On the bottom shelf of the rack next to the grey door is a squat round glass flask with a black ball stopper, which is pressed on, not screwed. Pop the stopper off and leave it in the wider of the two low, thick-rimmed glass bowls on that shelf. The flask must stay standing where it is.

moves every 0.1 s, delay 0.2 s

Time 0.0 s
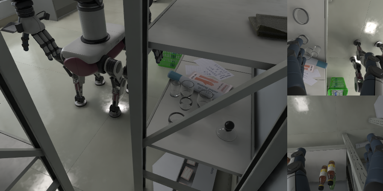C540 R395607442500600500593500463126t500425645i523574647m500574647r477574647e345508489 L503614449500600500407500537126t500576645i523426647m500426647r477426647e466486457

hold
R500503500 L500499500
R500508500501500500500e498507496 L500498500e496500501
R500513500e496511493 Le493503500
R500517500e494513491 Le485508497
R500516500500500499500e494513492 L500499499e472515492
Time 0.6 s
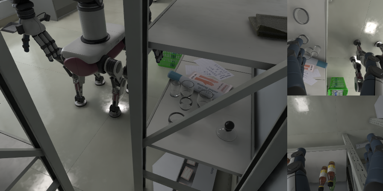C540 R395611442500600501593500463126t500425645i523574647m500574647r477574647e344511487 L503614449500600500407500537126t500576645i523426647m500426647r477426647e465486457

R500515501e495513492 L500499500e465522488
R500514499e494514492 Le467524487
R500512499500500501500e489518491 L500501500e474522489
R499506499499500501500e490513494 L500501500e483515493
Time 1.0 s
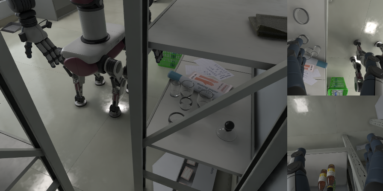C540 R395618442501600501593500463126t500425645i523574647m500574647r477574647e342517483 L503614449500600500407500537126t500576645i523426647m500426647r477426647e452494452

Le491508496
R500498500
hold
R500501500500500500500
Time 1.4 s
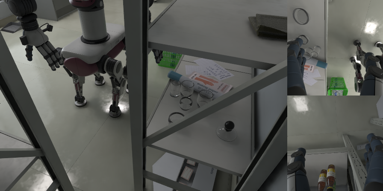C540 R395618442500600500593500463126t500425645i523574647m500574647r477574647e339520482 L503614449500600500407500537126t500576645i523426647m500426647r477426647e448498451

hold
hold
L500500500r500497499
Lr500489495
Lr500482491
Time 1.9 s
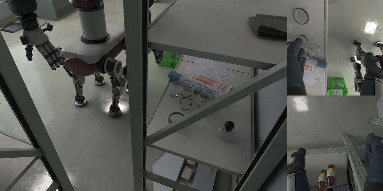C540 R395618442500600500593500463126t500425645i523574647m500574647r477574647e339520482 L503614449500600500407500537126t500576645i523426647m500426647r477426646e448498450

Lr500481489
Lr500484490
Lr500489491
Lr500491493
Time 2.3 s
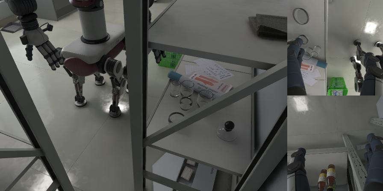C540 R395618442500600500593500463126t500425645i523574647m500574647r477574647e339520482 L503614449500600500407500537126t500576645i523426647m500426647r477406636e448498450

hold
Lt500498500i500502500m500502500
R495501503 L498512496502503496500t500490500i500510500m500510500e486516491
R487501506 L496529492506508490500t500488500i500512500m500512500e474533483
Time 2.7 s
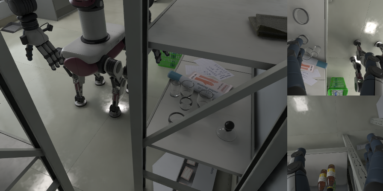C540 R395618442500600500593500463126t500425645i523574647m500574647r477574647e339520482 L503614449500600500407500537126t500575645i523426647m500426647r477397629e448498450

R481501507 L494539489508510487500t500489500i500511500m500511500e468542482
R481499507 L494541488508511486500t500491500i500511500m500511500
R481499508 L494541489508511486500t500493500i500511500m500511500
R481501508 L493542489508511486500t500494500i500511500m500511500
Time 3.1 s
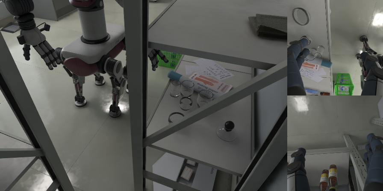C540 R388618445500600500593500463126t500425645i523574647m500574647r477574647e334517484 L501629445517598509414510550105t500563645i523440647m500440647r477397629e435515443

R481501507 L493542488508511486500t500494500i500511500m500511500
R481499508e483497506 L494540489508511487500t500493499i500511500m500511500e462561504
R487500506 L495529492505508491500t500492499i500509500m500509500
L497513496t500491499i500504500m500504500
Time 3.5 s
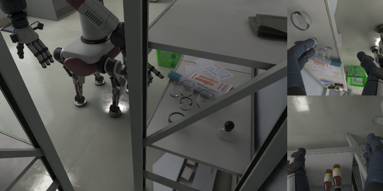C540 R380618448500600500593500463126t500425645i523574647m500574647r477574647e327515487 L499646441538591517426519565085t500556646i523453647m500453647r477397629e420539442

R500498500 L500501499t500491500i500503500m500503500
Lt500491500
Lt500495500i500507499m500507499r500501501
R500501500 Lt500502500i500501500m500501500r500501500
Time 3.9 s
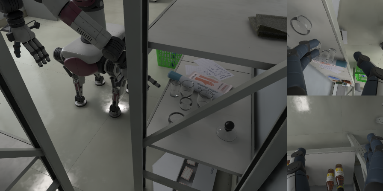C540 R379618449500600500593500463126t500425645i523574647m500574647r477574647e326515487 L498649440542589517429521567071t500547645i523458647m500458647r477397629e417544443

Lt500499500i500501500m500501500
R500500500 Lt500497500i500498500m500498500
Lr500499499
Lr500499500
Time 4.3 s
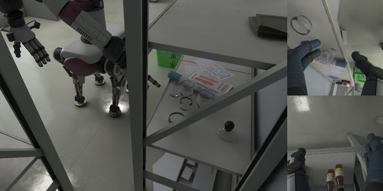C540 R379619449500600500593500463126t500425645i523574647m500574647r477574647e326515487 L499649440542589517429521567067t500545645i523461647m500461647r477399630e417543443

hold
hold
L501500500
L506500500501500498500
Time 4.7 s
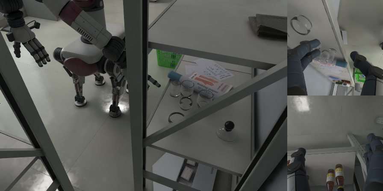C540 R379619448500600500593500463126t500425645i523574647m500574647r477574647e326515487 L499649440542589517429521567065t500542645i523460646m500460646r477397629e417543443

L518501499501500494500
L532501498501501489500e507519495
L547500496501502485500e512525492
L561498492501503480500e516534492
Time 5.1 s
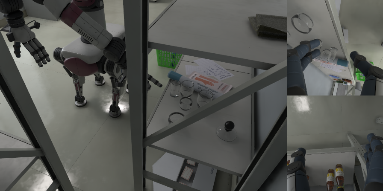C540 R379619448500600500593500463126t500425645i523574647m500574647r477574647e326515487 L506650440549585518431525568065t500542645i523460646m500460646r477398629e419548442

L572495489501506476500e520544493
L580490484500510474500e523550496
L584486478499514472500e528556499
L583483470499519472500e532559504
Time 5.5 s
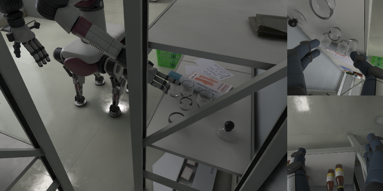C540 R379619449500600500593500463126t500425645i523574647m500574647r477574647e326515487 L536647435575565515448544573065t500542645i523460646m500460646r477398629e427565439

L576484464500524475500
L566487459502528479500e539560516
L555495457505531483500e542559522
L542507459509532489500e543555526
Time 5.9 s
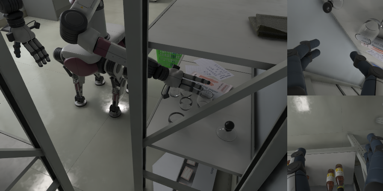C540 R379619448500600500593500463126t500425645i523574647m500574647r477574647e326515487 L566640423593537493485554582065t500542645i523460646m500460646r477398629e443589442

L531518465512531495500e543549530
L522528474516528500500e543542532
L516536486518524503500e541535533
L512540498520519505500e537528532
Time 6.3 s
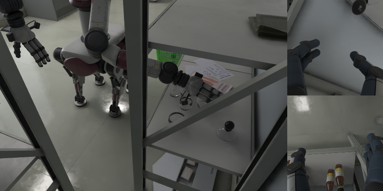C540 R379619448500600500593500463126t500425645i523574647m500574647r477574647e326515487 L583644406586530458529541587065t500542645i523460646m500460646r477398629e461609453

L509539507520514506500e533522529
L508535514518510506500e528516525
L507528515514507505500e522510519
L505519512510504503500e515506513
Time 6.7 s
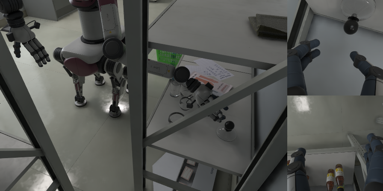C540 R379619448500600500593500463126t500425645i523574647m500574647r477574647e326515487 L588662407570551450549517586065t500542645i523460646m500460646r477398629e475619465

L502509507506502502500e508503507
L501503503e503501503
hold
L500500500
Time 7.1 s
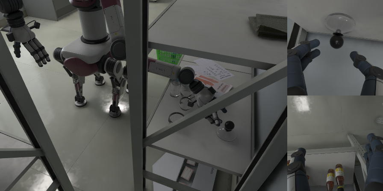C540 R379619448500600500593500463126t500425645i523574647m500574647r477574647e326515487 L589668410566558453552510585065t500542645i523460646m500460646r477398629e479620469

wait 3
L499500500
hold
hold
L510508493500500504500t500498500i500502500m500502500
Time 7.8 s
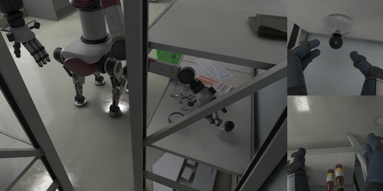C540 R379619448500600500593500463126t500425645i523574647m500574647r477574647e326515487 L589668411566558453552511585065t500542645i523460646m500460646r477398629e479620469

L519516487499501509500t500495500i500504500m500504500
L523519486498501511500t500480496i500516498m500516498r500502502
L521518487498501510500t500495500i500505500m500505500r500500499
L513516492499501507500t500491498i500507499m500507499r500501501
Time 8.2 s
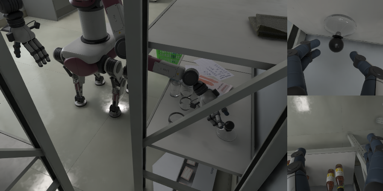C540 R379619448500600500593500463126t500425645i523574647m500574647r477574647e326515487 L594673407561563452551516585060t500540645i523462646m500462646r477398629e492614468

L504515498t500503501i500498501m500498501r500498498
L499511500
L500507500
hold
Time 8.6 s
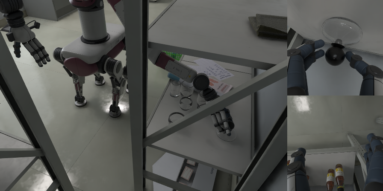C540 R379619448500600500593500463126t500425645i523574647m500574647r477574647e326515487 L599679404555567450550521584045t500532644i523469646m500469646r477400631e503609470

hold
hold
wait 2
L500502499t500497500i500503500m500503500r500498498
L500504499t500486497i500511498m500511498r500501500
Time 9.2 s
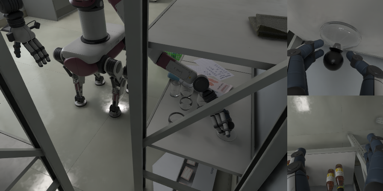C540 R379619448500600500593500463126t500425645i523574647m500574647r477574647e326515487 L599680404555567450550521584048t500534645i523468647m500468647r477399631e504608470

L501503500t500495500i500505500m500505500r500498498
Lt500496500i500503500m500503500
Lt500499500i500502500m500501500r500498498
Lt500498500r500499499
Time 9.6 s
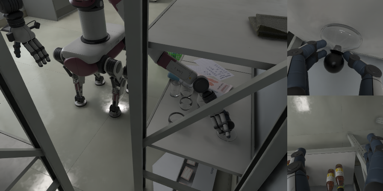C540 R379619448500600500593500463126t500425645i523574647m500574647r477574647e326515487 L599681404555567450550521584035t500527644i523473646m500474646r477402633e506607470

hold
L500501500r500499499
L500502500499499500500
L500504500499499501500
L500505500499498502500
L499506500498498502500
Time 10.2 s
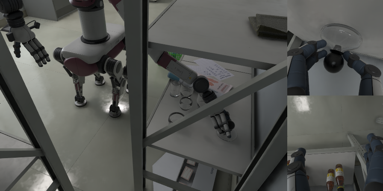C540 R379619449500600500593500463126t500425645i523574647m500574647r477574647e326515487 L599681404556566450549522584033t500525644i523473646m500475646r477404635e507607471

hold
hold
hold
L498507500499498503500
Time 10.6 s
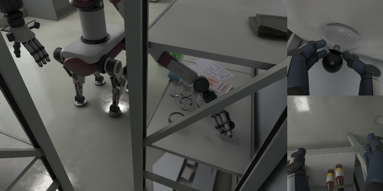C540 R379619449500600500593500463126t500425645i523574647m500574647r477574647e326515487 L600681405556566450548524585032t500525644i523473646m500475646r477404635e507606471

L498507500497497504500
Li500504499
Lt500498500i500506499m500505499
Lt500497500i500507499m500506499
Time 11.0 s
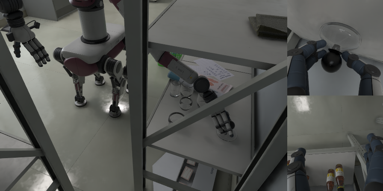C540 R379619449500600500593500463126t500425645i523574647m500574647r477574647e326515487 L600681405556566450545527585032t500523643i523473646m500474646r477404635e508606471

Lt500496500i500508499m500507499
Lm500507499
L497508499498498503500t500494499i500509498m500508498r500498498
L497508500497497504500
L497508500498498504500t500493498i500510498m500509498
L496509499499499503500
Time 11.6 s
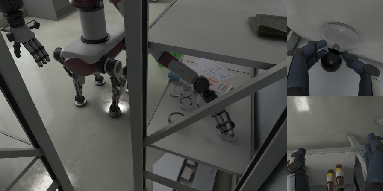C540 R379619449500600500593500463126t500425645i523574647m500574647r477574647e326515487 L600681405556566450542529586031t500522643i523474646m500474647r477406636e508606471

Lt500492498i500511497m500512497r500497497
hold
L495509499499500502500t500491497i500512497m500513496
L496509499498499503500
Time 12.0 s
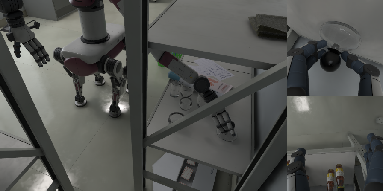C540 R379619449500600500593500463126t500425645i523574647m500574647r477574647e326515487 L601681405556566451541530586031t500522643i523474646m500474647r477407637e509605471

L496509499497497504500t500489497i500513497m500514496r500496497
L496509500497498504500
Lt500488496i500514496m500516495
L495510499499500503500
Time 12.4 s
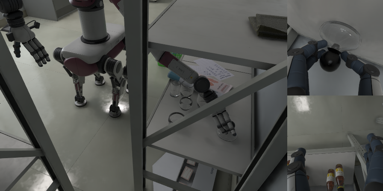C540 R379619449500600500593500463126t500425645i523574647m500574647r477574647e326515487 L601681405557566450538532587030t500520642i523475646m500473647r477406637e509605471

Lt500488496i500515496m500518495r500499499
hold
L495509499499500502500t500488496i500516496m500519494
L495509499499501499500
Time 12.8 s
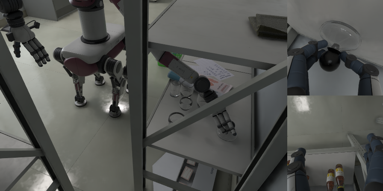C540 R379618449500600500593500463126t500425645i523574647m500574647r477574647e326515487 L601681405557566451538533587028t500518642i523476646m500473647r477407637e509605471

L495508498500501496500t500487495i500517495m500521493
L496507498500501495500
L497506499500501494500t500485494i500518495m500521493r500498498
L498505499501501494500
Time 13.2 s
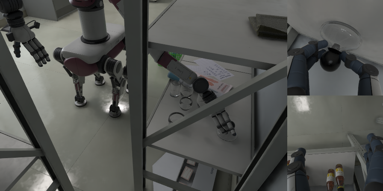C540 R379619449500600500593500463126t500425645i523574647m500574647r477574647e326515487 L601681405560563450540531586026t500518642i523477645m500475647r477408638e506607470

L498504499502501493500t500483492i500518495
L498504500t500481492m500520492
L498504500501501497500
Lt500480491i500520494m500522491r500496497
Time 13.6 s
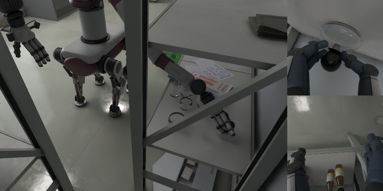C540 R379618449500600500593500463126t500425645i523574647m500574647r477574647e326515487 L600681405563559450543528586026t500519642i523477645m500475647r477410639e504609471

hold
L499505500t500479490i500521494m500523491
L499505500499499498500
L499506500497497497500t500477489i500522493m500524490r500497498
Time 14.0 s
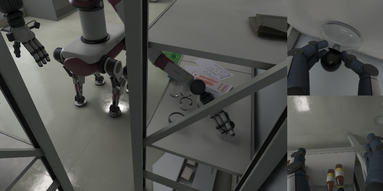C540 R379618449500600500593500463126t500425645i523574647m500574647r477574647e326515487 L600681404563558449543528586026t500519642i523477645m500475647r477410639e504609471

L498506500497497496500
L497507500497497496500t500476488i500523493m500526489
L497507500496497496500
L497507500497497496500t500475487m500527489
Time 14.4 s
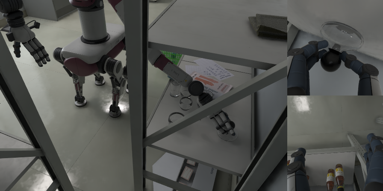C540 R379618449500600500593500463126t500425645i523574647m500574647r477574647e326515487 L600681405567553449541531586026t500518642i523477644m500475647r477408638e504610472

L497507500t500474486i500524492m500528488r500501500
L496507500500499499500t500473486i500529490m500526489
Lt500486493r500501501
L499500500500500499500t500518510i500485508m500490506r500489492
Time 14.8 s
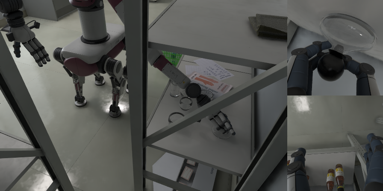C540 R379619449500600500593500463126t500425645i523574647m500574647r477574647e326515487 L600683405570550449539533586000t500502635i523496639m500492641r477409638e505611474

L500499500t500518510m500491505r500489491
Li500480509r500492494
Lr500495496
R500500500 L500500500t500505501m500498500
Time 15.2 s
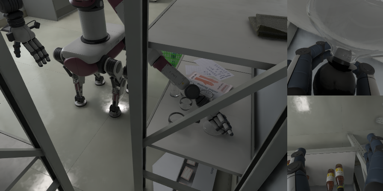C540 R379618448500600500593500463126t500425645i523574647m500574647r477574647e326515487 L600683405571549449539533586014t500515644i523485646m500484646r477400631e505611474

Lt500511500i500490500m500490500
Lt500512500i500489500m500489500
hold
hold
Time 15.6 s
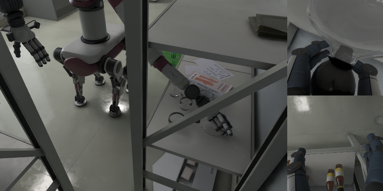C540 R379618448500600500593500463126t500425645i523574647m500574647r477574647e326515487 L600683404571549449539533586034t500526645i523474647m500474646r477398630e505611474

hold
Lt500502500i500498500m500498500
L496497500503503500500t500508500i500492500m500492500
L491494504507507499500
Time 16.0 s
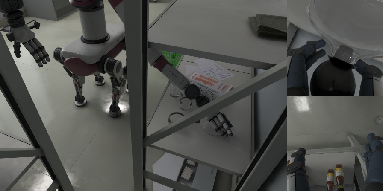C540 R379618448500600500593500463126t500425645i523574647m500574647r477574647e326515487 L600683404571549449539533586041t500530645i523471647m500471646r477398630e505611474

L488494508510508499500
L488493509510508499500
L488493508510509499500
L487492507511509499500
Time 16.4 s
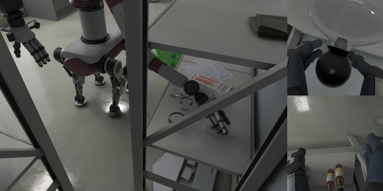C540 R379618448500600500593500463126t500425645i523574647m500574647r477574647e326515487 L595680407565555448549522585055t500537645i523464647m500464646r477398630e493617472

L488492507511509499500
L488493506510509499500
L489493506510509499500
L488493506510509499500
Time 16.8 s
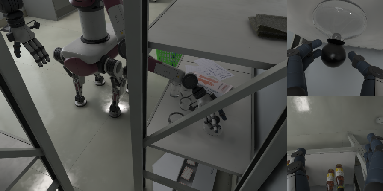C540 R379618448500600500593500463126t500425645i523574647m500574647r477574647e326515487 L590677410559562449560508579056t500538645i523464647m500464646r477398630e486620472

L491494505507506499500
hold
hold
hold
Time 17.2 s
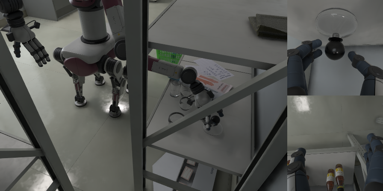C540 R379618448500600500593500463126t500425645i523574647m500574647r477574647e326515487 L586675412555567450567500574056t500538645i523464647m500464646r477398630e482622473

hold
L501500498t500499500i500501500m500501500
L502500497t500490499i500508499m500507499r500501501
Lt500497500i500503500m500503500r500499499
L500500499t500490500i500510500m500510500
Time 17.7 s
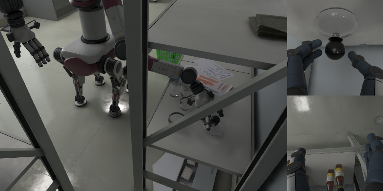C540 R379618448500600500593500463126t500425645i523574647m500574647r477574647e326515487 L586675411555567450567500574050t500534644i523467646m500467646r477398630e483621473

Lt500485497i500512498m500512498r500501500
Lt500498500i500503500m500502500r500499499
Lt500496500i500504500m500503500
Lt500484495i500514496m500513497r500500499
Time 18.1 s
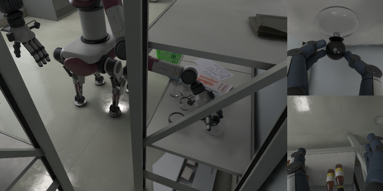C540 R379618448500600500593500463126t500425645i523574647m500574647r477574647e326515487 L586675411555567450567500574032t500525644i523475646m500476645r477401632e483621472

Lt500472488i500523492m500523492r500504503
L501500500t500476490i500520493m500518494r500507505
L504500498t500481493i500516495m500514496r500506504
L507500497t500487496i500512497m500509498r500504503
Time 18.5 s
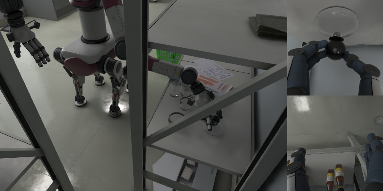C540 R379618448500600500593500463126t500425645i523574647m500574647r477574647e326515487 L587675411555567450567500574027t500523643i523477646m500478645r477408638e483621472

L510500494t500492499i500508499m500505500
L512500493t500494499i500507499m500504499
L514500492t500495499i500505499m500503499r500499499
L514500492t500497499i500504499m500502499
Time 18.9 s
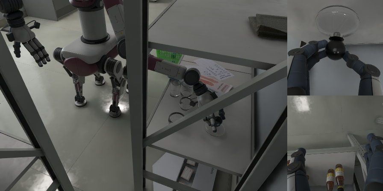C540 R379618448500600500593500463126t500425645i523574647m500574647r477574647e326515487 L590675409555567450567500574029t500524644i523476646m500477646r477411640e488618471

L514500492t500498500i500503500m500501500r500498499
L514500492t500499500i500502500r500499499
L512500493m500501500r500498499
L510500494m500501500r500497498
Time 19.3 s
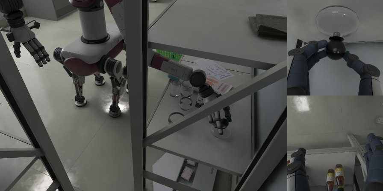C540 R379618448500600500593500463126t500425645i523574647m500574647r477574647e326515487 L597675405555567450567500574030t500525644i523475647m500477646r477410639e497613470

L507500495t500499500m500499500
L505499497r500494496
L503495499i500502499r500494495
L501489500t500499500r500494495
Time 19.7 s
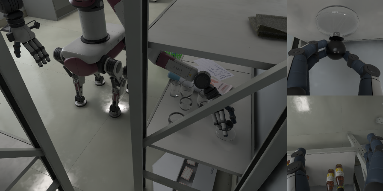C540 R379618448500600500593500463126t500425645i523574647m500574647r477574647e326515487 L600675403555567450567500574032t500525645i523475647m500476646r477408638e502609469

L500483500i500501500e492505499
L500481499t500499500r500499499
L500488500
L500496500t500500499
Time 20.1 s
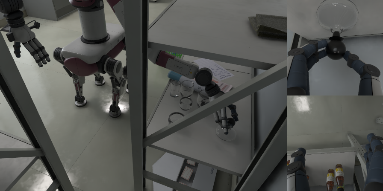C540 R379618448500600500593500463126t500425645i523574647m500574647r477574647e326515487 L600668403555567450567500574032t500526645i523475647m500476646r477402633e500610469

L500500500r500499499
hold
L497500501t500498500i500503499m500501500
L482501505t500494499i500505498m500504499r500503503
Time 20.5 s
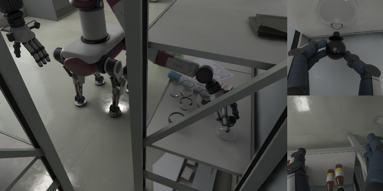C540 R379618448500600500593500463126t500425645i523574647m500574647r477574647e326515487 L600667403555567450567500574033t500526644i523475647m500476646r477402633e499610468

L466501509t500491498i500508498m500506499r500506505
L457501511i500507498e449526504
R500500500 L456500512500500499500t500494499i500506499r500506505
L456500512t500496499i500504499m500502499r500506504
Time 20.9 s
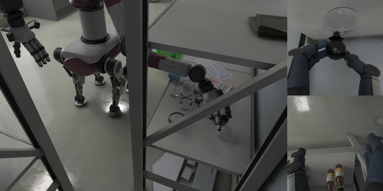C540 R379619448500600500593500463126t500425645i523574647m500574647r477574647e326515487 L586668407555567450567500574029t500524644i523476646m500478646r477407637e484618469

L456500512t500497500i500503500m500501500r500503502
L456501511t500498500r500498499e456511510
L456500510t500499500i500502500m500500501r500493495
L457500510r500491494
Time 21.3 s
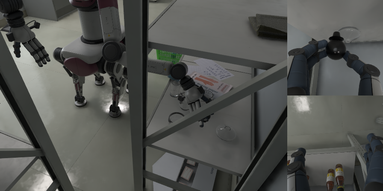C540 R379618448500600500593500463126t500425645i523574647m500574647r477574647e326515487 L569667411556566450567500574030t500525645i523476647m500477646r477413641e464624471

L457499510500501500500r500492494
L456499510e458501513
L459499509t500499499i500502499m500500499r500496496e462499513
L475500505t500499500e476498508
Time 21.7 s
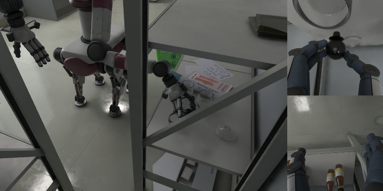C540 R379618448500600500593500463126t500425645i523574647m500574647r477574647e326515487 L548667416555566450568500574031t500525645i523476647m500477647r477404635e445626476

L491500501r500499499e492499502
Lt500499500
L500500500i500501500
L501501500500500501500
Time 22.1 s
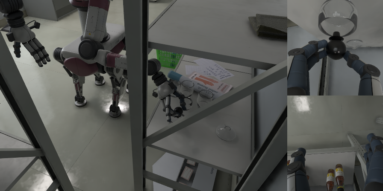C540 R379619448500600500593500463126t500425645i523574647m500574647r477574647e326515487 L544667416555566450568500574031t500526645i523476646m500477646r477402633e439625478

L503505501502500507500r500499499
L505509502503501513500
L506510503504501516500
L506510504504501515500
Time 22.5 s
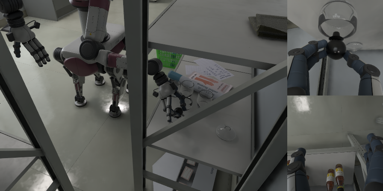C540 R379618448500600500593500463126t500425645i523574647m500574647r477574647e326515487 L545669417548572451568505573031t500526645i523475647m500477646r477402633e443625475

L503511502502500510500e517500495
L501511501501500504500
L500509500
L500507500t500499500
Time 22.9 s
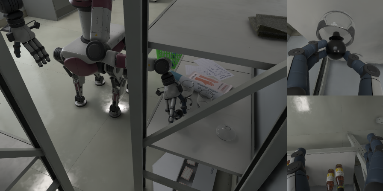C540 R379618448500600500593500463126t500425645i523574647m500574647r477574647e326515487 L546674418537580453567512573031t500526645i523475647m500477646r477401632e450624472

Lt500499500i500501500
Lt500501500i500499500m500499500
L500500500t500502500i500498500m500497500
Lt500504500i500496500m500496500
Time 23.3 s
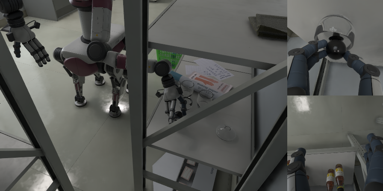C540 R379618448500600500593500463126t500425645i523574647m500574647r477574647e326515487 L546676418537580453567512573032t500526645i523475647m500476646r477401632e450624473

Lt500505500i500496500m500496500
Lm500497500r500499499
Lm500498500r500497498
L500498500t500502500i500498500m500497501
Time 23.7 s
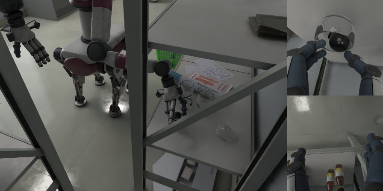C540 R379618448500600500593500463126t500425645i523574647m500574647r477574647e326515487 L546676418537580453567512573040t500530645i523471647m500472646r477401632e450624473

L500486500i500499500r500498498
L500474500m500498500r500499499
L500480500
L500493500
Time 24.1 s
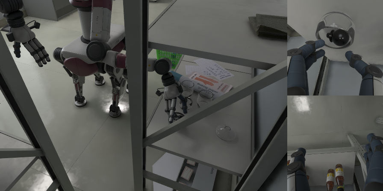C540 R379618448500600500593500463126t500425645i523574647m500574647r477574647e326515487 L546669418537580453567512573044t500532645i523470647m500470647r477400632e449623471

Lr500497497
Lr500497497
hold
L499499501499500501500r500496497
L496496503498499502500e494494494
L491493507496499503500r500498498e486486484
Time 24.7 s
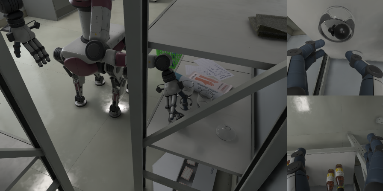C540 R379618448500600500593500463126t500425645i523574647m500574647r477574647e326515487 L546668418536580453567513573045t500532645i523470647m500470646r477399631e449623470

L483492512495499504500e478477475
L473495516495499506500e474469471
L463498518496499508500e471461469
L454500518497500508500e471457470
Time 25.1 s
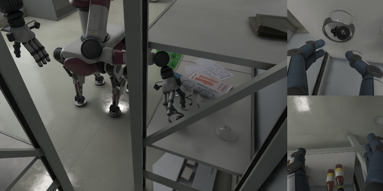C540 R379619448500600500593500463126t500425645i523574647m500574647r477574647e326515487 L540665422533579448565520573045t500532645i523470647m500469646r477397629e441614461

L448501517497502508500e473456474
L448501514498503508500e477459479
L455500510499504507500e483466485
L468500506500503505500e489477491
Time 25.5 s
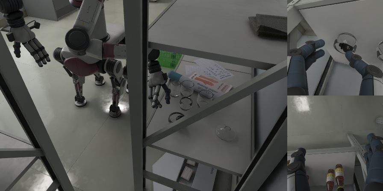C540 R379618448500600500593500463126t500425645i523574647m500574647r477574647e326515487 L518665429523579443563533570045t500532645i523470647m500469646r477397629e430597451

L484501502e495488495
hold
L500500500
hold
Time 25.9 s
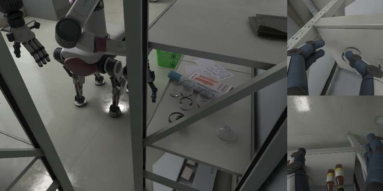C540 R379619448500600500593500463126t500425645i523574647m500574647r477574647e326515487 L509665431518579442564536568045t500532645i523470647m500469646r477397629e426590448

hold
hold
hold
hold
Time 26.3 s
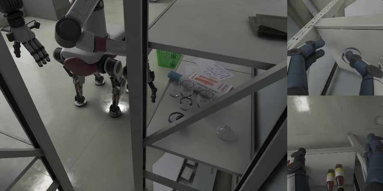C540 R379618448500600500593500463126t500425645i523574647m500574647r477574647e326515487 L509665431518580442564536568045t500532645i523470647m500469646r477397629e427590448

hold
hold
hold
hold
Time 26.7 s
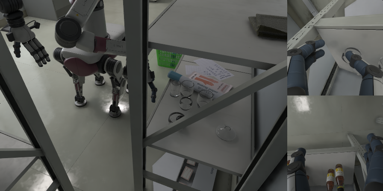C540 R379618448500600500593500463126t500425645i523574647m500574647r477574647e326515487 L509665431518580442564536568045t500532645i523470647m500469646r477397629e427590448

hold
hold
hold
hold
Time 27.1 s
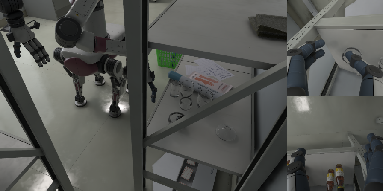C540 R379618448500600500593500463126t500425645i523574647m500574647r477574647e326515487 L509665431518580442564536568045t500532645i523470647m500469646r477397629e427590448

done
